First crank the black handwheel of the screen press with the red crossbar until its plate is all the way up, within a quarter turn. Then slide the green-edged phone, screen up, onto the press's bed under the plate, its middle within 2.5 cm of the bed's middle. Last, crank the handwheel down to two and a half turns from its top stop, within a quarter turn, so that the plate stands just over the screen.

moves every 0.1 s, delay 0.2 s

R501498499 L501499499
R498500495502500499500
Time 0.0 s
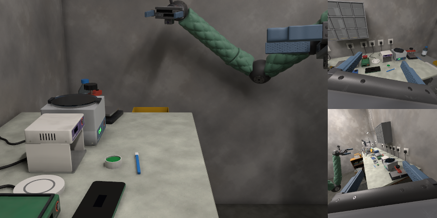C517 R498503579465507407406497535110e620570645 L543511389404507527528526593110e643617412

R494502489505500498493
R485507478510500496500
R475512466516500492493
R468515458521501490500
R464517454524501489494
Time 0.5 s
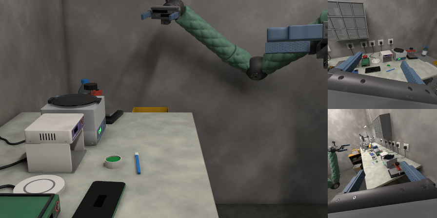C517 R492506572466519408406498534096e616566646 L543511389404507527528526593110e643617412

R462518452525501489500 L502499498
R462518453526502489494
R463517454526502489500
R464516454525502489493
R464518454526502489500 L501499500
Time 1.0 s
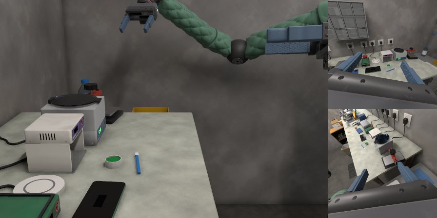C517 R470518545474567431407502536084e584540632 L543511388404507527528526592110e643617412

R464520455526502490494 L501499500
R466524457526502490500
R467528458526502490495
R471532465524502491500
R477535471523502492500
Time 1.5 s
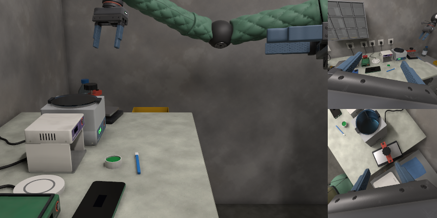C517 R451530523489594467408503540066e563522606 L543512388404507527528526593110e643617412

R485531481518502494500
R493522490512501497500
R498512498507501499500
R500504500503500500497
R501500500500500500497 L501498501
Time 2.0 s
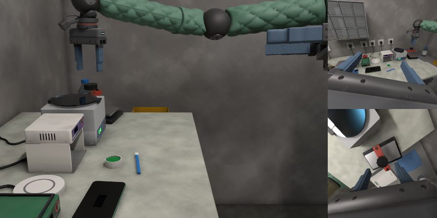C517 R442547512500600500410500543066e552510572 L543512388404507527528526593110e643617412

R502499500500500500497
hold
R501498500
L502498501
hold
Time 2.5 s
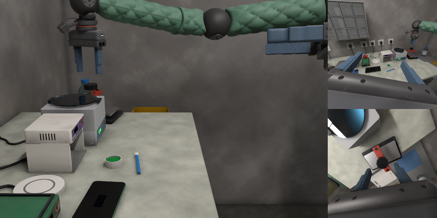C517 R441547511500600501410500543063e552510571 L543512388404507527528526593110e643617412

hold
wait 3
R503498501
R503497501
L501498501
hold
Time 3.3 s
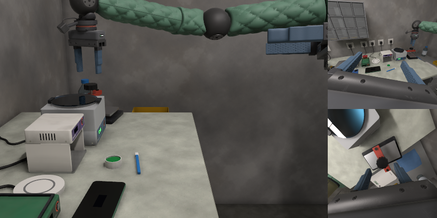C517 R442547512500600501410500543063e552510572 L543512388404507527528526593110e643617412

hold
R502502501499502500500
R502506501499504500497
R501512502500506500500
R501516502500508500497e500505490
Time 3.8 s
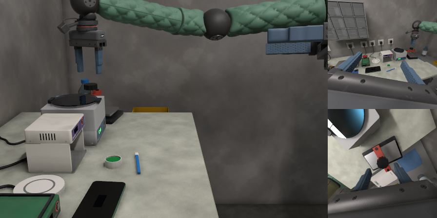C517 R442548512500600500411500546061e552511572 L543512388404507527528526593110e643617412

R501520502500510500500e501506491
R501520503500511500500
R502515502500508500500
R502509501500505501500
R501505501500503501500
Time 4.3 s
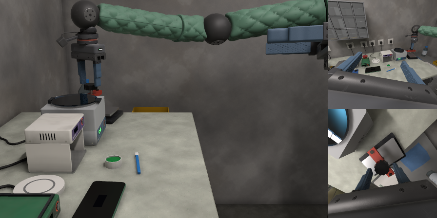C517 R442559512500600500420500560058e553516572 L543512388404507527528526593110e643617412

R501502501500502500500
hold
R502499501
R502499501500500500473
hold
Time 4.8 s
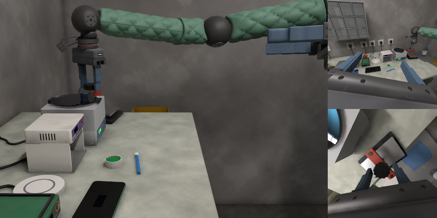C517 R442561512500600500422500563058e553517572 L543512388404507527528526593110e643617412

hold
hold
R501498501500497500500
R501497501500481500500
R501497501499463500500
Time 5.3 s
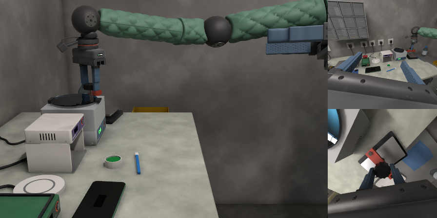C517 R442561512500600501422500563043e553517572 L543512388404507527528526593110e643617412

R501497501499453500500
R501497501500446500500e498491492
R502497501500446500500
R502497501500446500500
R502497501500446500500e498494491
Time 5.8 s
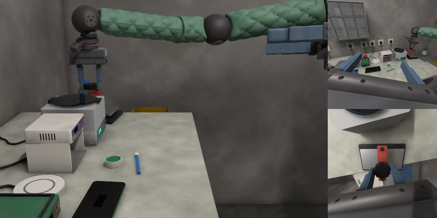C517 R441561512500600500401500488043e553515573 L543512388404507527528526593110e643617412

R502497501500445500500
R502497501500444500500
R502497501500444500500e497492490
R502497501500445500500
R502497501500446500500
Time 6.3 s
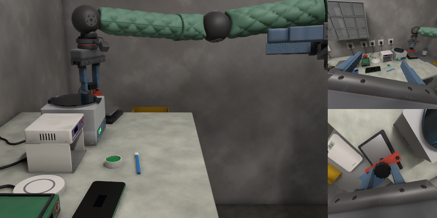C517 R441561512500600500470500405043e553511574 L543512388404507527528526593110e643617412

R502497501501446500500
R502497501501446500500e498494488
R502497502501445500500
R502497502501444500500
R502497502501445500500
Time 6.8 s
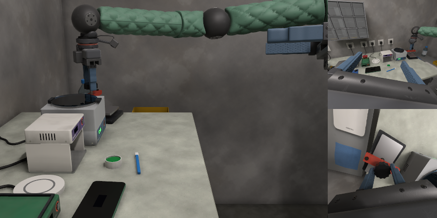C517 R442560512500600500567500426043e552509575 L543511388404507527528526593110e643617412

R501497502501445500500e499493489
R501497502500445500500
R501497502500446500500
R501497502500446500500
R501497502500445501500e497496490
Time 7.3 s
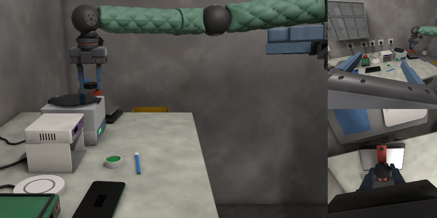C517 R442560512500600500598500520043e552507575 L543512388404507527528526593110e643617412

R501497501500444501500
R501497501500445501500
R500497501500445500500
R500497501500445500500e499497487
R501497501500448500500
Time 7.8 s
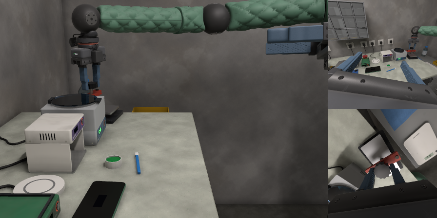C517 R442560512500600500541500591043e552506576 L543512388404507527528526593110e643617412

R501497501500456501500
R501497500500474501500
R501497500500491500500 L501498501
hold
hold
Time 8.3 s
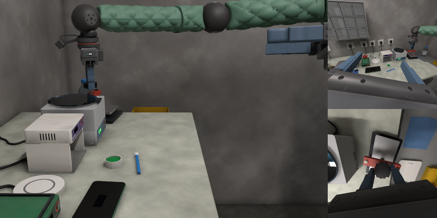C517 R442560512500600500470500595043e552504576 L543512388404507527528526593110e643617412

R502498501
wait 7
R502498501500500500511
hold
hold
hold
hold
hold
hold
R501499501500511500500
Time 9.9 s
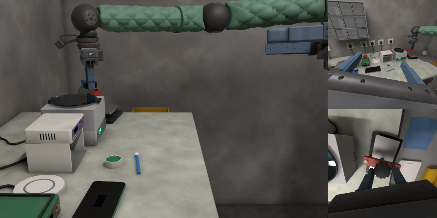C517 R442560512500600501469500595054e552504576 L543512388404507527528526593110e643617412

R501498500500529501500
R501498500500544501500
R501498501499551500500e499504487
R501498501499553500500
R501498501500555500500
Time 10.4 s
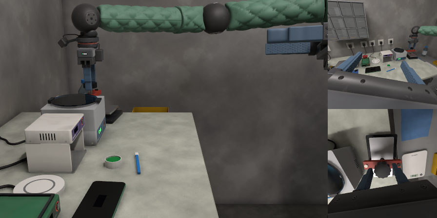C517 R442560512500600501509499600054e552506576 L543512388404507527528526593110e643617412

R502499501500555500500e498503487
R502498501500554500500
R501497501500555500500
R501498501500555500500
R502499501500555500500e499505487
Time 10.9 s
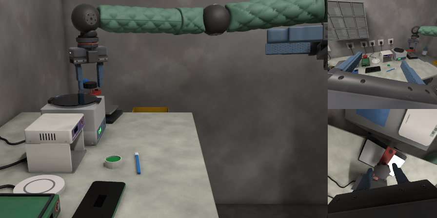C517 R441560512500600500590500544054e552507575 L543512388404507527528526593110e643617412

R502499501500555500500
R501498501500554500500
R501499500500554500500e499502486
R502498500500555500500
R501497501500554500500
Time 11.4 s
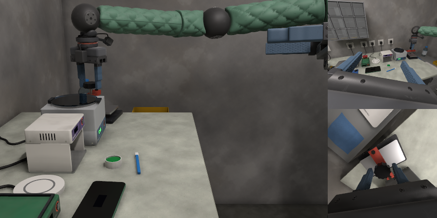C517 R441560513500600500583500444054e552510574 L543512388404507527528526593110e643617412

R501498501500555500500
R502499501500554500500e499503487
R502499501500554501500
R501498502500555501500
R501499501500552500500
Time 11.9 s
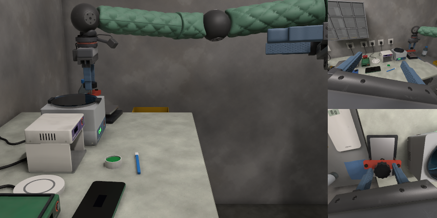C517 R441560512500600500484500401054e553512574 L543512388404507527528526593110e643617412

R501499501500547500500e499502486
R502498501500533500500
R502498502500513500500
R502498501
R501498501500500500477
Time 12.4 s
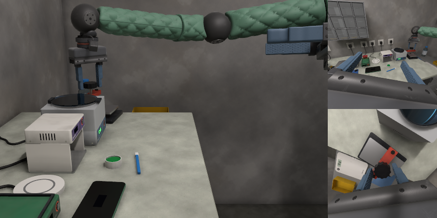C517 R441560513500600501418501443054e553514573 L543512388404507527528526593110e643617412

hold
hold
hold
hold
R502498501499488501500
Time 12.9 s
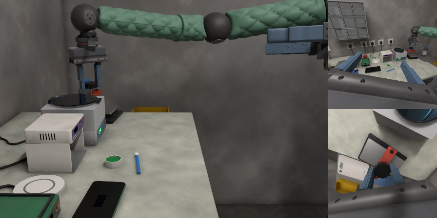C517 R441560513500600501418501443042e553514572 L543512388404507527528526593110e643617412

R502498501499469500500
R502498501500455500500
R502498501500449500500e498493491
R502498501500446500500
R502498501500446500500
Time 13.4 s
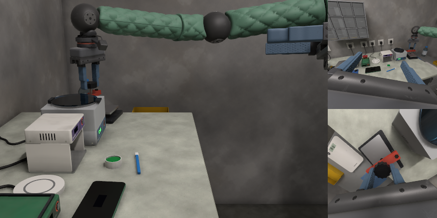C517 R441560512500600500455500411042e553513573 L543512388404507527528526593110e643617412

R502498501500446500500
R502498501500445500500e498493490
R502498502500444500500
R502498502500444500500
R502498502500445500500
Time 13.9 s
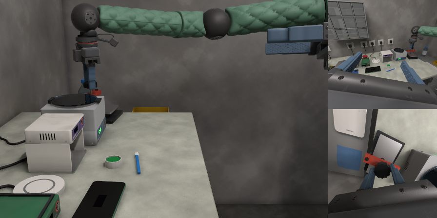C517 R441559512500600500554500416042e552510574 L543511388404507527528526593110e643617412

R501498502500445500500e498495489
R501498502500445500500
R501498502500446500500
R501498501501445500500e498495487
R501498501501445500500
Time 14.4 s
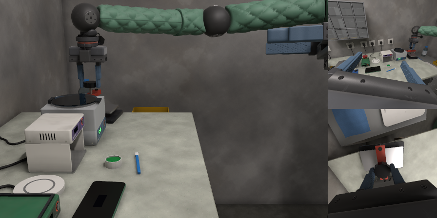C517 R441559512500600500600500505042e552508575 L543512388404507527528526593110e643617412

R501498501500445500500
R500498502500444500500
R500498502500444500500e499496489
R501498501500445500500
R501498501500447500500
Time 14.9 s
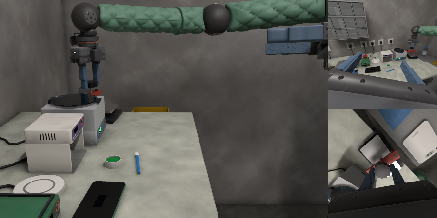C517 R441559513500600500546500589042e552506575 L543512388404507527528526593110e643617412

R501498500500451500500
R501498500500465500500e498498487
R501498500500485500500
hold
hold
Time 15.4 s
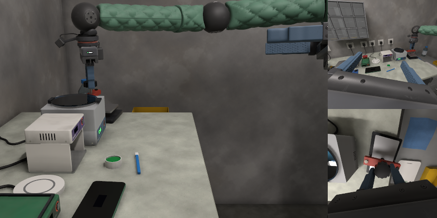C517 R441559513500600500467500595042e552504576 L543511388404507527528526593110e643617412

R502498501
hold
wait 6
R502498501500500500512
hold
hold
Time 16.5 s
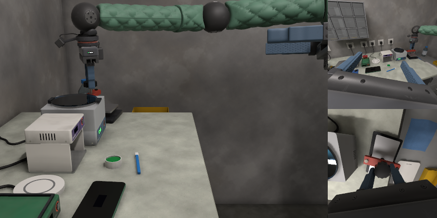C517 R441559513500600500466500594042e552504576 L543512388404507527528526593110e643617412

hold
hold
R501499501500514500500 L499500501497500500500
R500498500500533501500 L497501501492499500500
R500498500500545501500 L492504501483498500500
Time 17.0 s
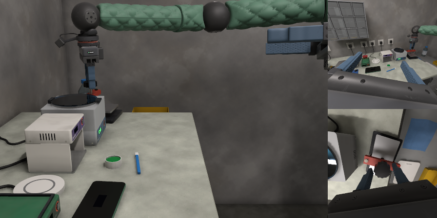C517 R442559513500600500469500595054e552504576 L543512388404507527528526592110e643617412

R501498500499552500500e498502486 L487507502473498500497
R502499501500554500500 L483510502467499499500
R502498501500555500500 L481511502464500498496
R502499501500555500500 L481512503461501497500
R501498501500554500500 L481511503462502496500
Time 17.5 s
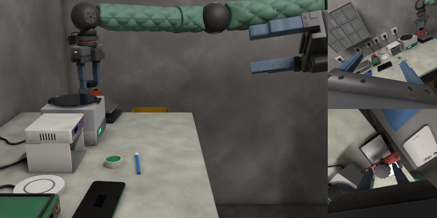C517 R441559513500600500566500576054e552506575 L535517389404521517527569567106e649614393

R501498501500555500500e499502487 L481511503462503495500e503474443
R502499501500555501500 L480511503461505494500
R502498501500554501500 L481511502462506493497
R501498501500555500500 L482511502463507492500
R501499502500555500500e498502485 L481511502464509490500e487455448
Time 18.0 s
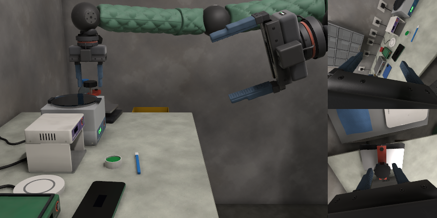C517 R441559513499600500600501493054e552508575 L524524390407537503537593509103e651603368

R502499501499554500500 L481511503465510489500e483452452
R502497501499555500500 L482511503465511488500
R502498501500554500500 L482511503466512487497
R501498501500555500500 L482511502466513486500
R501499501500555500500e499503484 L482511502467514484500
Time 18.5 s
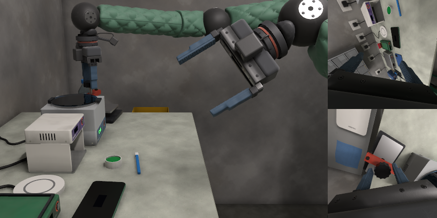C517 R441559513500600500544500410054e553510575 L513531390416552488549566443100e645578341

R502499501500555500500 L482511503469515483500
R502498501500554500500 L483510503470516483497
R502499501500551500500e500503486 L483511503471517482500
R502498501500548501500 L483511503472518480500
R501497502500533501500 L483511504473519479500
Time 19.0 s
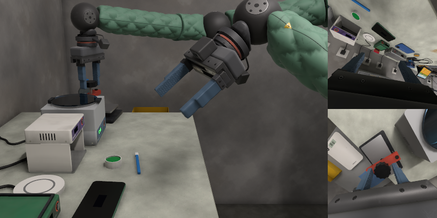C517 R441559513501600500437501422054e553513573 L501540391430566472535497406097e627554331

L483511504474519479500
R502498501500502500500 L483512503475520478500
L484512503477520477496
L485512503478521476500
L485512503479522475495
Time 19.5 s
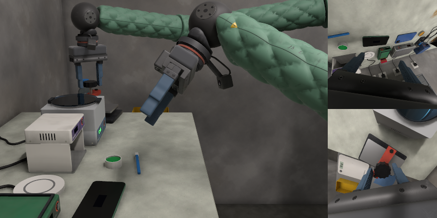C517 R441559513500600501417500444054e553514573 L492547392446575461493450414097e614544334

L485512503481522475500
L484512503482522474500
L484513503483522472500
L486513504485522472500
L486513503487523471497
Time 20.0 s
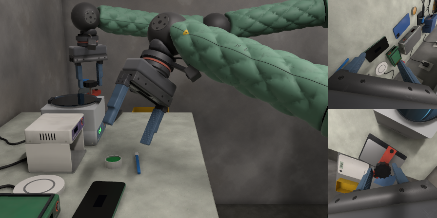C517 R441559513500600501418500443054e553514574 L482556393469580449430444455092e596533343

L486513503489523471500
L488512503491521473500
R501498501500500500477 L489512502493520474500e476488524
L492509503495516480500
R502498501 L495504502497509488500
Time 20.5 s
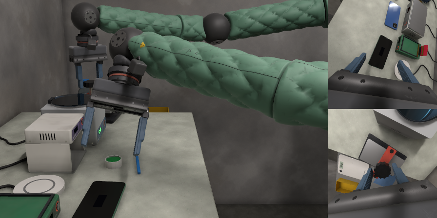C517 R441559513500600501418500443054e553514574 L475563394488581442402483496089e586527351

L498501502499505493500
L500498501
hold
hold
hold
hold
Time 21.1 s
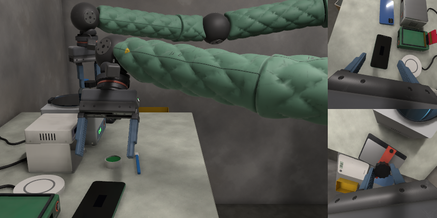C517 R441559513500600501418501443043e553514574 L473566394494580441400500510089e581524355

hold
hold
L502497501
L503496501
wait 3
R502498501499482500500 L501502500
R502498501499463500500 L500508498
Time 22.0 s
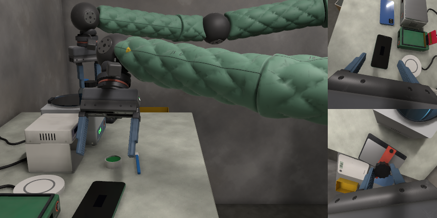C517 R441559513500600501418500443043e553514574 L473565394494580441400500509089e581524355

R502498501500452500500e497493487 L500517494
R502498501500446500500 L500524492
R502498501500446500500 L500526493
R503498501500444500500 L500525495
R503498502500445499500e497492486 L501517497
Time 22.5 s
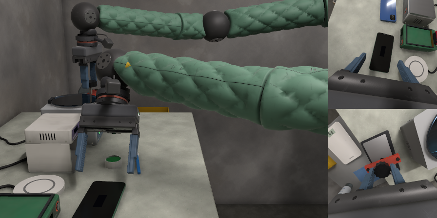C517 R441559513500600500481500402043e553512575 L473575391495580441400500509089e582527355

R502498502500445499500 L501510499
R502498502500445500500 L501505500
R502498502500444500500 L501502501500500500466
R502498502500444500500e497494485
R501498503500445500500
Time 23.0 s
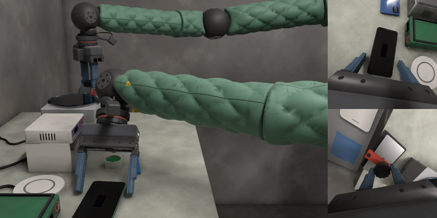C517 R441558513500600500575500434043e553510576 L472583390494580441400500509089e583531355

R501498503500445500500 L501498501
R501498502501445500500
R501498502501445500500e498494485
R501498502500445500500 L501498501
R501498502500444500500 L501493501
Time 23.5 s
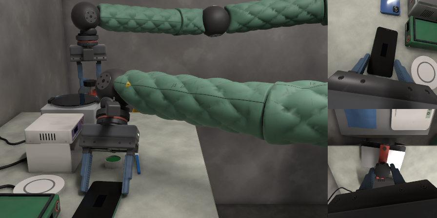C517 R441558513500600500595500531043e552508576 L472583390494580441400500509070e583531355

R500498502500446500500 L501486501
R500498501500444500500e498496483 L505475500
R501498501500444500500 L509469500499500500500
R501498501500449500500 L509474499
R501498501500458500500 L508484500
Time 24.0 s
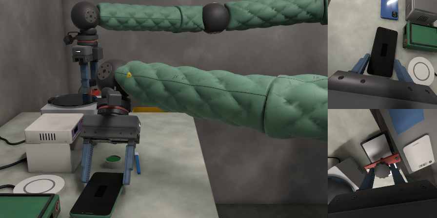C517 R441558513500600500520500598043e552505577 L474576390494580441400500509070e584529354

R501498500500475500500 L505491500
hold
R501498500500499500500
hold
R502498501 L501497501
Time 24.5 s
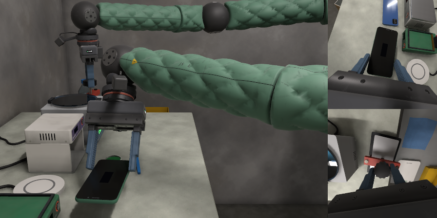C517 R441558513500600500470500595043e552504577 L476571389495580440400500509070e585526351

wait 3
R502498500500500500511
hold
hold
R502498502
R502499502500501500500 L502498501
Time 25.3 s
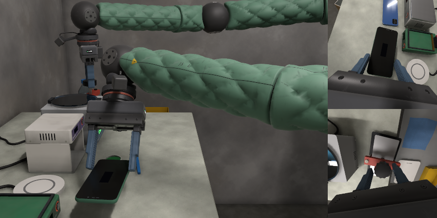C517 R441558513500600500469500595054e552504577 L476570389495580440400500509070e585526351

R501499501500510501500 L505496505
R501498500500523501500 L509494512
R501498500499536500500 L514492524501503500500
R501498501499547500500 L519491535502508499500e494493504
R502498501500553500500 L519492542504514497500e494488502
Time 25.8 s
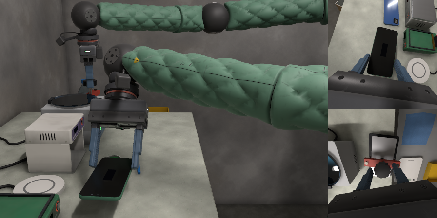C517 R441558513500600500494500600054e552505577 L479569393494580441401500510070e585527351

R502498501500553500500e498502482 L516494545506520496500e495495504
R501499501500555500500 L514496550506523496500
R501498501500555500500 L512498551505524497500
R501499501500553500500 L508500550505524498500
R501499501500553500500e498504482 L506500550504524499500
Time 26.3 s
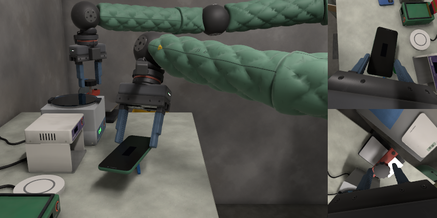C517 R441558513500600500575500566054e552507576 L487567414482585451408503538070e585523351

R502499501500555500500 L505500552503524499500
R502498501500553500500e499503484 L503501551503524500500
R502498501500555500500 L503501553502525501500
R501497501500555500500 L503502551501524503500
R501498501500553500500e498502482 L503502551501524503500
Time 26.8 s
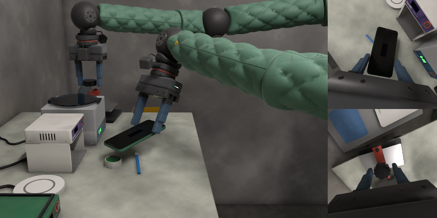C517 R441558513500600500596500471054e553509576 L489569442466589469435501576070e581525356

R502499500500554500500 L503502551500524504500e491512519
R502498500500553501500 L503501551500524505500
R502499500500555500500 L503502552499524506500
R501499501500555500500 L502502552498524507500
R501499501500554500500e499502483 L501504551498523507500
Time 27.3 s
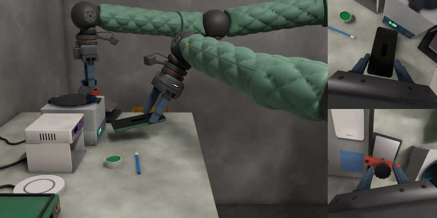C517 R441558513500600500514500401054e553512574 L490571473449586492480497598070e575528366

R502498501500555500500 L500506551499518506500
R501497501500554501500 L499507547499511504500
R501498501500554501500 L499508539499506503500
R502499501500554500500e499503483 L499508530
R502499501500545500500 L499505518
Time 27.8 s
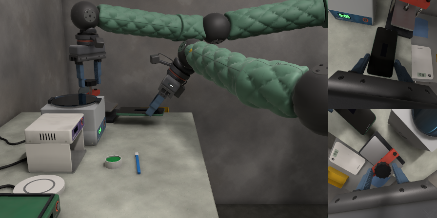C517 R441558513500600500422500438054e553515573 L490575500441581507513500599070e568531380

R502498500500536500477 L500502510
R502498500500521500500 L500500504
R502498500500507501500
hold
hold
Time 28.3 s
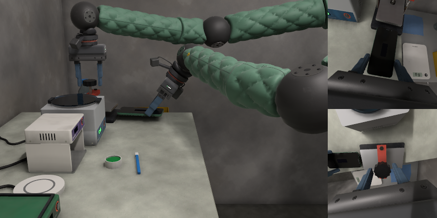C517 R441558514500600500400501497053e553517572 L489578507441580508514501599070e567533385

hold
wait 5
L501498499501500500500
hold
hold
hold
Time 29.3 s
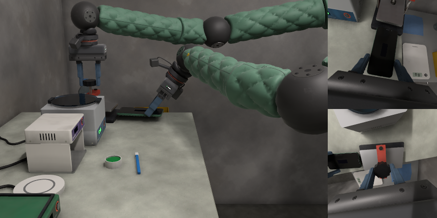C517 R441558514500600500400500498042e554517572 L489578507441580508514500599070e567533384

R501498501500487500500
R501498501500471500500
R502498500500458500500e497490490
R502497500500450500500
R502497501500447500500
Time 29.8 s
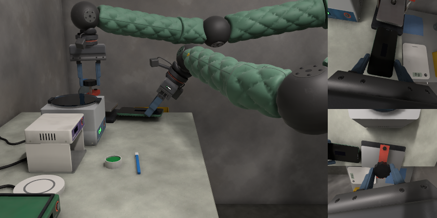C517 R441558514500600500405500469042e553517572 L489578507441580508514500599070e567533384

R502497501500445500500
R502497501500446500500
R503497501500444499500e497491487
R503497501500445499500
R502497501500446500500
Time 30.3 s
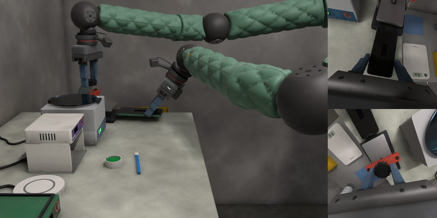C517 R441558513500600500488500401042e553512574 L489578507441580509514500599070e567533384

R502497501500445500500
R501497502500444500500e498492487
R501497502500445500500
R501497502500445500500
R501497502500445500500
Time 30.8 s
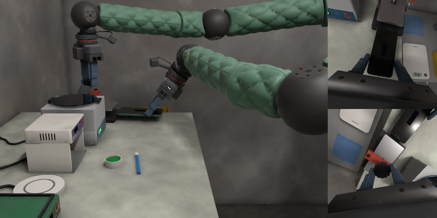C517 R441558513500600500573500431042e553510575 L489578507441580509514500599070e567533384

R501497502500446500500e498493487
R501497502500446500500
R500497502500445501500
R501497501500448501500
R501497501500453500500e498496485
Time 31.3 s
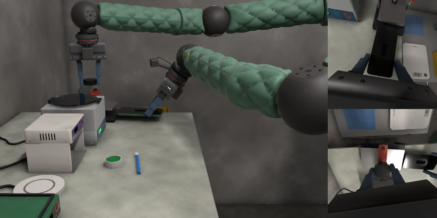C517 R441557513500600500596500528042e552507576 L489578507441580509514500599070e567533384

R501497501500469500500
R501498500500485500500
R501498500500491500500
R501498500500492500500
R500498500500493500500
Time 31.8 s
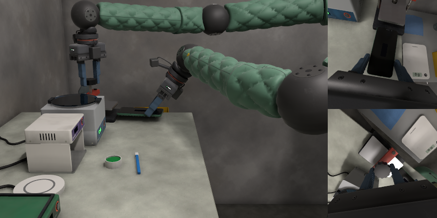C517 R441557514500600500563500578042e552506576 L489578507441580508514500599070e567533384

R500498500500493500500
R501498500500492501500
R501498500500491501500
R501498500500491500500
R501498500500491500500
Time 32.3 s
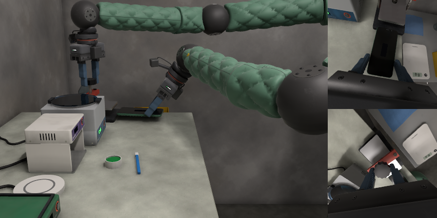C517 R441557514500600500551500586042e552506576 L489578507441580508514500599070e567533384

R501498500500491500500
R501498500500491500500
R501498500500491500500
R501498500500491500500
R501498500500491500500
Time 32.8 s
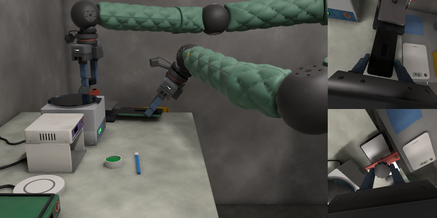C517 R441557514500600500535500594042e552506576 L489578507441580508514500599070e567533384

R501498500500491500500
R501498500500492500500
R501498500500492501500e497497486
R502498501500501500500e499501486
R503498501e498506483
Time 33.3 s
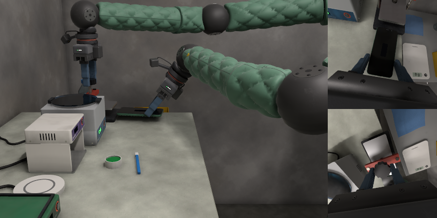C517 R441557514500600500518500598042e552505577 L489578507441580509514500599070e567533384

Re499505484
hold
hold
L499498503500499500500
L494498506500497500500
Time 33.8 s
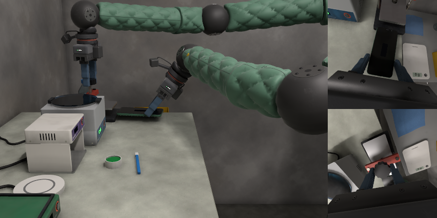C517 R441557514500600500522500598042e552506577 L489578507441580509514500599070e567533384

L487499510499496500500
L481499513499495500500
L475499510
L470498505500499501500
L468498502
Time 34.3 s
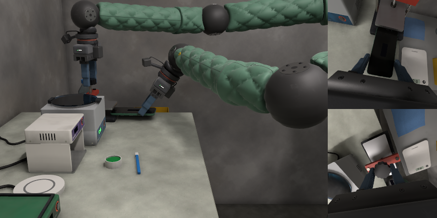C517 R441557514500600500522500598042e552506577 L482579511441581504507500600070e564533392

R502498500 L469499503
L475500502
L482499502
L488499501
L491499500
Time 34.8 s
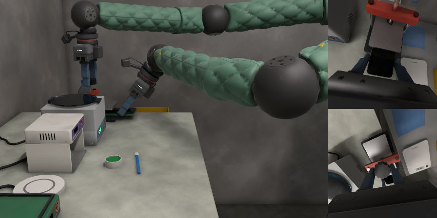C517 R441557514500600500522500598042e552506577 L466579512441581504507500600070e561531400

L494498500
L497498500500500500515
hold
hold
hold
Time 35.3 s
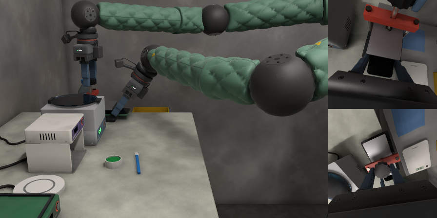C517 R441557514500600500522500598042e552506577 L461580513441581504507500600080e560531402

L501499500
hold
R502498501
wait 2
L504498500
L508498500500500501500
R502498500 L515498499500500502500
L521499498500500502500
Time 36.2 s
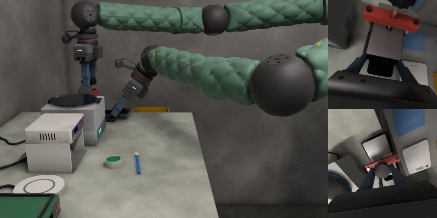C517 R441557514500600500522500598042e552506577 L462580513441580504507500600085e560531401

L523499498501500502500
L522499499501500502500
L516498499
R502498501 L510498499
L506498500
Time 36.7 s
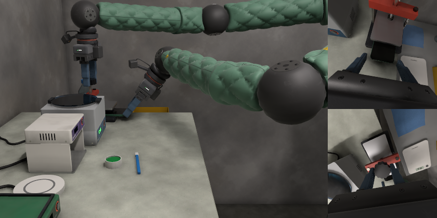C517 R441557514500600500522500598042e552506577 L472580512438578505507499600085e562533396

hold
hold
L501498500500500501460
L501498500500500501460
L501499500500500500460
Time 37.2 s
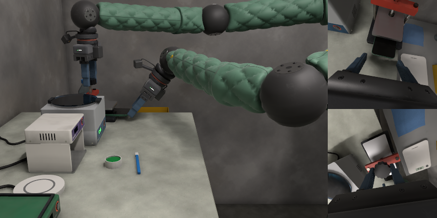C517 R441557514500600500522500598042e552506576 L475580512438578505507500600085e563533395

L500499501500500500460
L501498501500500500479
hold
L501498500
R502498500 L499499500
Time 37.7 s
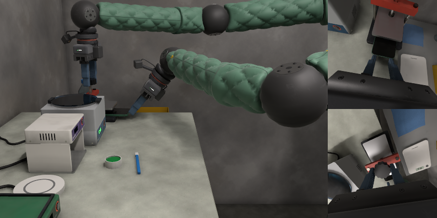C517 R441557514500600500522500598042e552506577 L475580512437578505507499600030e563534395

L497499500
L494498501
L491498501
R502498501 L488498501
L486498501
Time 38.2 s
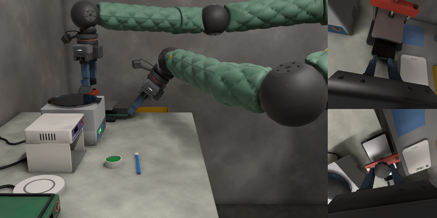C517 R441557514500600500522500598042e552506576 L473580512437578505507499600030e563533396

L486498501
L486498501
L488499502
L490499501
R502498500 L493499500
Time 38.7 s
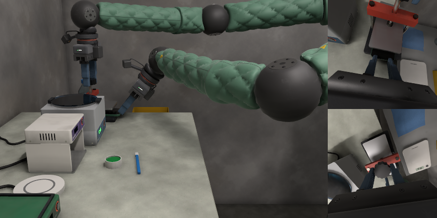C517 R441557514500600500522500598042e552506577 L465580512437578505507499600030e561532399

L496499500
L499499501
hold
hold
R502498501500517500500 L506498499
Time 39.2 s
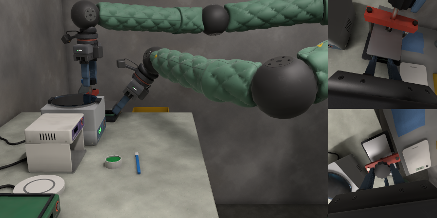C517 R441557514500600500522500598042e552506576 L461580513437578505507500600030e560532401

R502498501500535500500 L512497499
R502498501500546500500e498503484 L521495499
R502498501500552500500 L530494498
R502498501500555500500 L537492495
R502498500500556500500 L539488491500500500508
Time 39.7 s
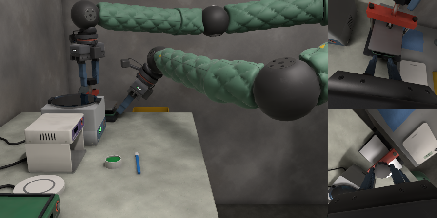C517 R441557514500600500569500573042e552507576 L468579512437578505507499600030e562532397

R503498500500555500500e497504482 L536483485
R503498500500556500500 L531478478500500500524
R502498500500555500500 L523475473
R502498500500555500500e497502482 L517474470500500499512
R502498500500555500500 L513475471
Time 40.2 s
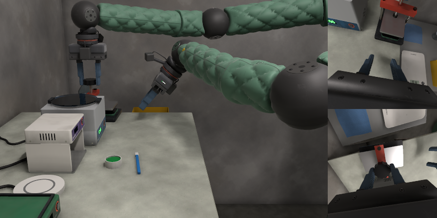C517 R441558514500600500599500487042e553510576 L485572505437577505507499600054e566531385

R502498500500556500500 L511478476499500500504
R502498500500555500500 L507484483
R503498499500554500500e497503481 L505490490
R503498499500554500500 L503495496
R502498499500555500500
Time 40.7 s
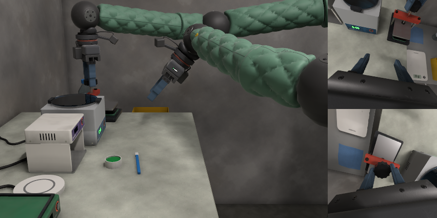C517 R441558514500600500537500407042e553513575 L492561491437578505507500600070e571525371

R502498499500555500500e498503481
R502498499500554500500
R502498499500555500500 L501498501
R502498499500554500500e498502482
R501498499500555500500
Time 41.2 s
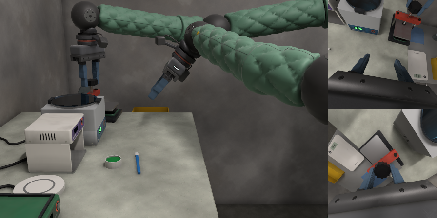C517 R441558514500600500439500421042e553516573 L492560490437578504507500600070e571525370

R501499499500555500500
R501499499500555500500
R502498499500554500500e498501482
R501498499500548500500
R501498499500541500500
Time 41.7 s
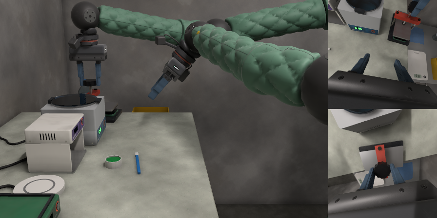C517 R441558514500600500401500513042e554520571 L492560490437578504507500600070e571525370

R501498499500524500500
R501498500500508500500
hold
hold
hold
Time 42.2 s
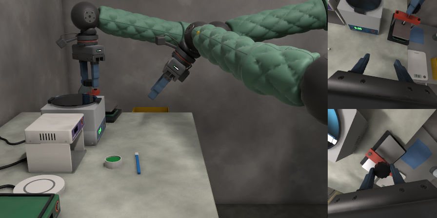C517 R441558514501600500425500566042e554521569 L492560490437578504507500600070e571525370

hold
L501499501
hold
hold
hold
R502498501500500500500
hold
hold
hold
R502498501500500500512
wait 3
R501499501500494500500
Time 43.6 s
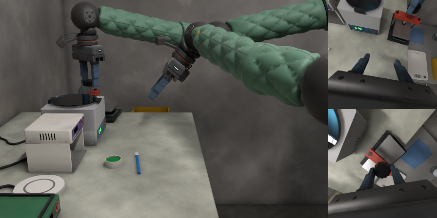C517 R441558514501600500425500566054e554522570 L492560490437578504507500600070e571525371

R501499500500479500500
R501498500500464500500
R501497500499454500500
R502497501499448500500e497489493
R502498501499445500500
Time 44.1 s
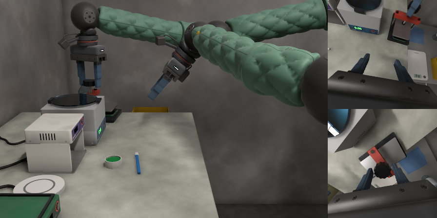C517 R441558514501600501405500532054e554520570 L492560490437578504507500600070e571525371

R501498501499444500500
R502499500500445500500
R502498500500446500500e497490490
R501498500500445500500
R501497502499445500500
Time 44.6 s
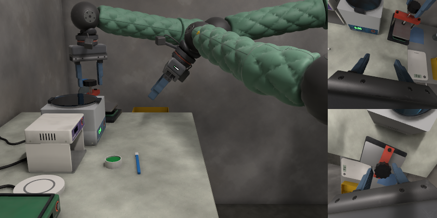C517 R441558514500600500418501443054e554518572 L492560490437578504507500600070e571525371

R502498501499446500500
R502499501500446500500e497491489
R502499501500445500500
R501497501500447500500
R501498500500445500500
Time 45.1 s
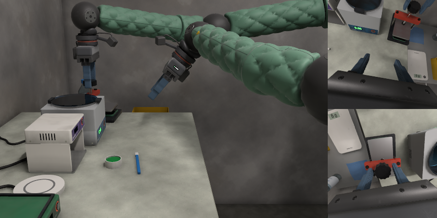C517 R441558514500600500509500400054e553514574 L492560490437578504507500600070e571525371

R501498500500445500500e497493486
R502498501499445500500
R502498501499444500500
R502499501500445500500
R501498501500445500500e497493486
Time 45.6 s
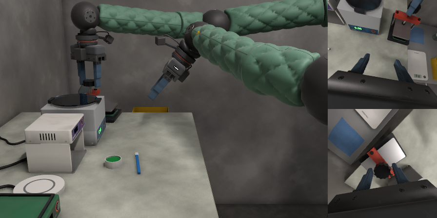C517 R441558514500600500590500457054e553511575 L492560490437578504507500600070e571525371

R501498501500445500500
R501497501500445500500
R502498500500445500500
R502499501500448500500e498496487
R502499501499455500500
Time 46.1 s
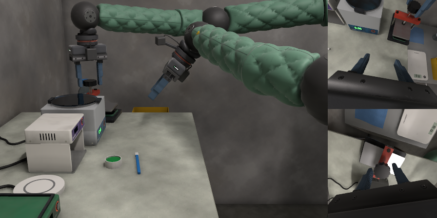C517 R441558514500600500582499557054e552508576 L492560490437578504507500600070e571525370

R501498501499466500500
R501498501500483500500
hold
hold
R502498501500500501477
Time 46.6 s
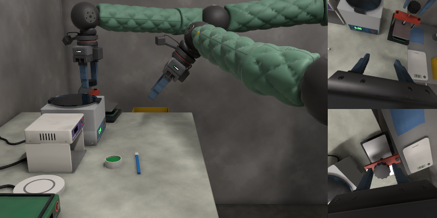C517 R441558514501600500526500597054e552507576 L492560490437578504507500600070e571525370

hold
hold
hold
R501498501499501500500
R501498501499514500500
R501498501500532500500
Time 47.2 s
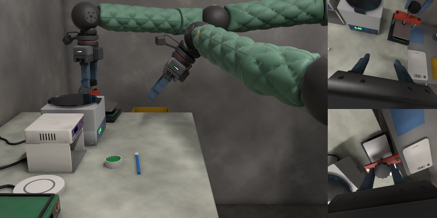C517 R441558514500600501525500597042e552507577 L492560490437578504507500600070e571525370

R501498501500545500500e499501484
R501498501500551500500
R502499501500555500500
R502499501500555500500
R502499501500554500500
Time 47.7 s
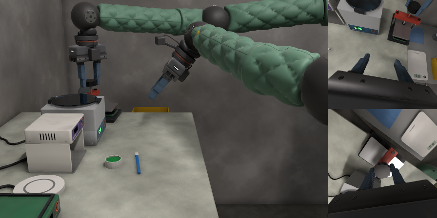C517 R441558514500600500577500564042e552508576 L492560490437578504507500600070e571525371

R502499501500555500500e499503484
R502499501500555500500
R502499501500555500500
R503499501500554500500
R503499501500555500500e499503485
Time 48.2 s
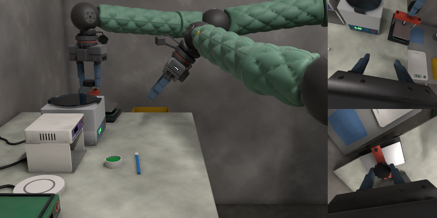C517 R441559514500600500590500456042e553511575 L492560490437578504507500600070e571525370

R503499500500556500500
R502498500500554500500
R502499500500555500500
R502499500500554500500e499503483 L501498501
R503499500500555500500
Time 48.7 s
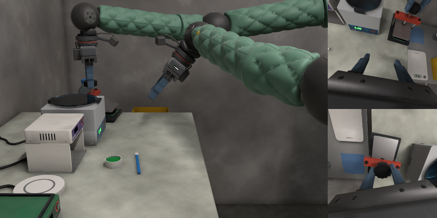C517 R441559514500600500517500401042e553514574 L492560490437578504507500600070e571525370

R503499500500555500500
R502499499500554500500
R502498499500554500500e499501483
R502499499500554500500
R502499499500555500500
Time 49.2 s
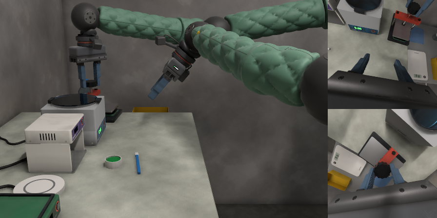C517 R441559514500600500423500436042e554517572 L492560490437578504507500600070e571525371

R502499499500555500500
R501499499500555501500e499502483
R501499499500549501500
R501499499500545501500
R501498499500528501500
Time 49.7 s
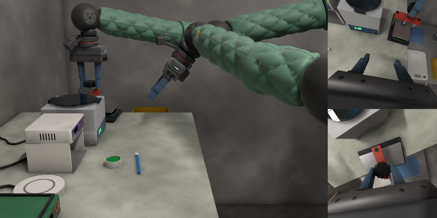C517 R441559514501600500409500542042e554521570 L492560490437578504507500600070e571525371

R501498499500511501500
hold
R501498500
R501498500500500500512
hold
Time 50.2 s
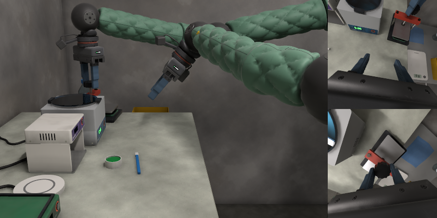C517 R441559514500600500429500570042e554522569 L492560491437578504507500600070e571525371

hold
hold
R502498501500498501500
R502498501500489501500
R502499501499476500500
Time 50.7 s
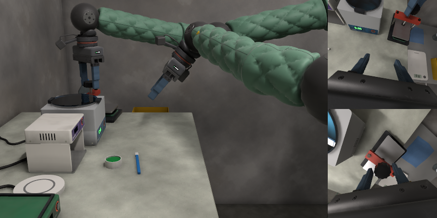C517 R441559514501600500429500571054e554522569 L492560490437578504507500600070e571525371

R501498501499462500500e496490491
R501498501500451500500
R502498501500447500500
R502498500500446500500e497489491
R501497501500446500500
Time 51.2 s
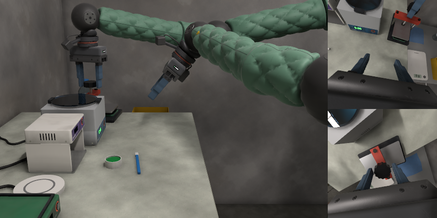C517 R441559514500600500403500522054e554521571 L492560490437578504507500600070e571525371

R501497501500446500500
R502499501499446500500
R502498501499445500500e497491492
R501498501500446500500
R501497501500444500500
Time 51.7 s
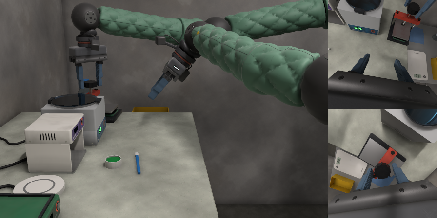C517 R441559514500600500431500427054e554517573 L492560490437578504507500600070e571525371

R502498500500444500500
R502499501500446500500e497492489
R502499501500445500500
R501497501500445500500
R502497501500446500500
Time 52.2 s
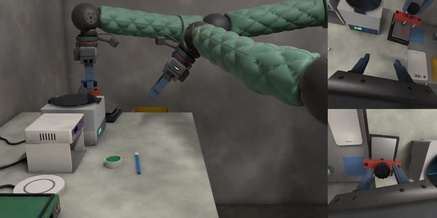C517 R441559514500600500528500404054e553514575 L492560490437578504507500600070e571525371

R502498501500446500500e496492487
R502499501500446500500
R501498501500446500500
R501498501500445500500
R501497501500445500500
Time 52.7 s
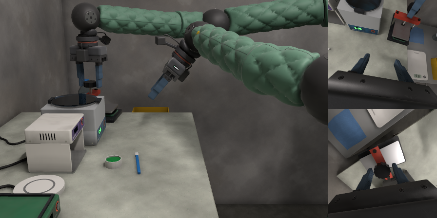C517 R441559514500600500597500476054e553510576 L492560490437578504507500600070e571525371

R502498501500445500500e498495488
R502498501500445500500
R502497501499447500500
R502499500499446500500
R501499501500453500500e498497485
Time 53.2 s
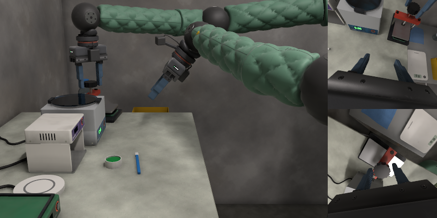C517 R441559514500600501570500572054e553508577 L492560490437578504507500600070e571525371

R501499501500464500500
R502497501500478500500
R502498501500492500500
hold
hold
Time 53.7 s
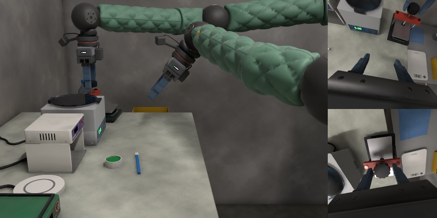C517 R441559514500600500501500600054e552507577 L492560490437578504507500600070e571525371

R502498500500500500477
hold
hold
hold
R501499501500502500500
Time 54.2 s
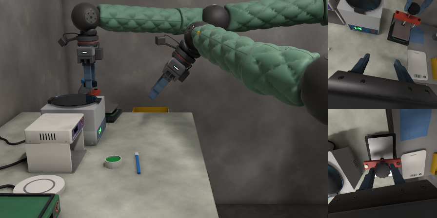C517 R441559514500600500499500600043e552507577 L492560490437578504507500600070e571525371

R501499501500515500500
R501499501500531500500
R501499501500544500500e499503485
R501499502500551501500
R502499502500554501500
R502499502500555500500
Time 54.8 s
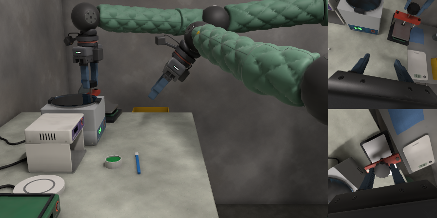C517 R441559514501600500549500587043e552508576 L492560490437578504507500600070e571525371

R502499501500555500500e499503484
R502499501500556500500
R502499502500554500500
R502499502500554500500
R502499501500554500500e499504484
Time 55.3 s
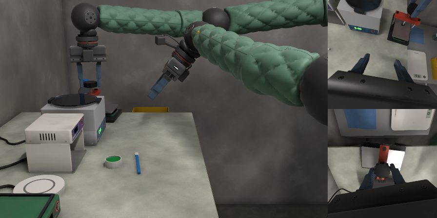C517 R441559514500600500600500500043e553510576 L492560491437578504507500600070e571525371

R502499501500554500500
R502499501500555500500
R503499501500555500500
R503499501500554500500e498503484
R502499500500554500500
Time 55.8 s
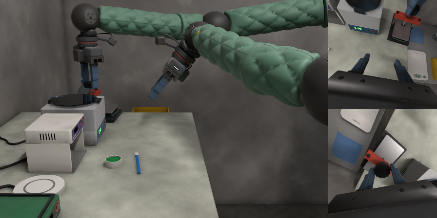C517 R441559514500600500559500419043e553513575 L492560490437578504507500600070e571525371

R502499500500555500500
R502499500500555500500e499504483
R502499500500556500500
R502499500500555500500
R502499499500555500500e499502483
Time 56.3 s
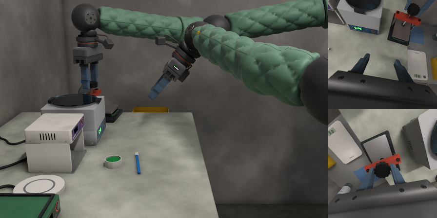C517 R441560514500600500461500408043e553516574 L492560491437578504507500600070e571525371

R502499499500555500500
R502499499500555500500
R502499499500555500500 L501499501
R502499499500551500500
R501499499500544500500e499500483
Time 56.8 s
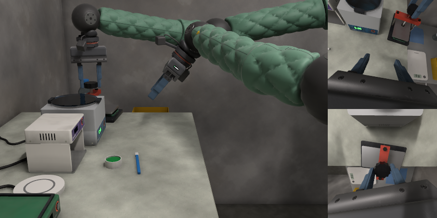C517 R441560515500600500400500498043e554520572 L492560490437578504507500600070e571525371

R501499499500528500500
hold
hold
R502499501500500500500
hold
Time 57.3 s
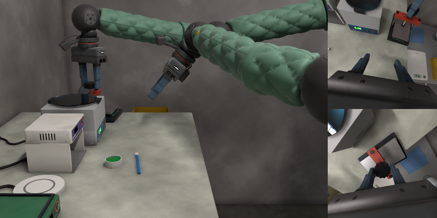C517 R441560514500600500413500550043e554522571 L492560491437578504507500600070e571525371

hold
hold
R502498501 L501498500
hold
L501498501
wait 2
R502498502500500500515
hold
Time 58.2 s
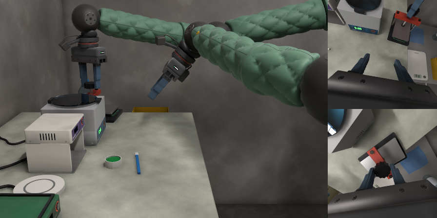C517 R441560514500600500413500550043e554522571 L492560490437578504507500600070e571525371

hold
hold
R502498500
hold
R501496499
R501491499 L501499501
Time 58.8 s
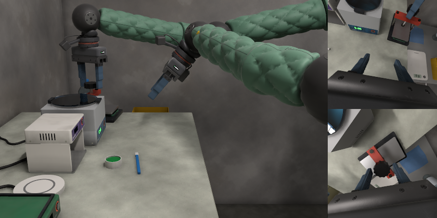C517 R442560515500600500413500550058e554522571 L492560491437578504507500600070e571525371

R501483499499499502503
R501473500499497505500
R504466501499494510512
R509466502498491517500
R515472504498489521510e512515543
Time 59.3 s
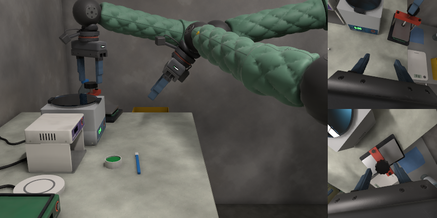C517 R441553514497600500412497548061e554520573 L492560490437578504507500600070e571525371

R522478505499489521500
R525484505500489520507
R526489504500490519500
R522492503500492516500
R515495502501495511500
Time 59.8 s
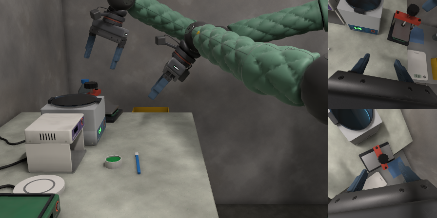C517 R450540516462592494411465531087e562528598 L492560491437578504507500600070e571525371

R509497501501497505500
R504498501500499502500 L501499499
R501498500500500500503
R501498500500500500500 L501498500
R501498499
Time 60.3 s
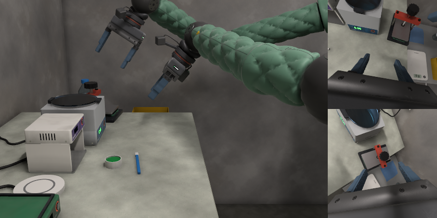C517 R457538517446584491417449523087e568534609 L492560491437578504507500600070e571525371

hold
R501498500
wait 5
R500498500
hold
hold
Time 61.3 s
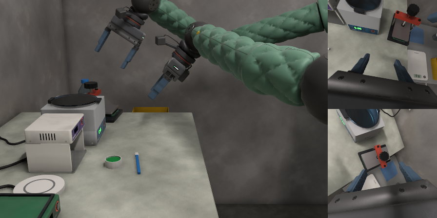C517 R457537517446584491417449523090e568534609 L492560491437578504507500600070e571525371

hold
hold
hold
hold
hold
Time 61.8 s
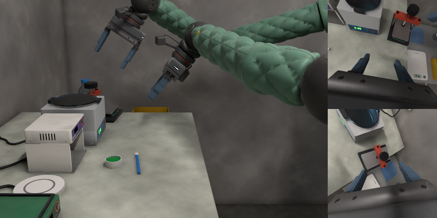C517 R457537517446584491417449523090e568533608 L492560491437578504507500600070e571525371

hold
hold
hold
hold
hold
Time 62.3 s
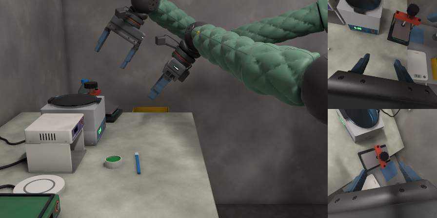C517 R457537517446584491417449523090e568533608 L492560491437578504507500600070e571525371

done
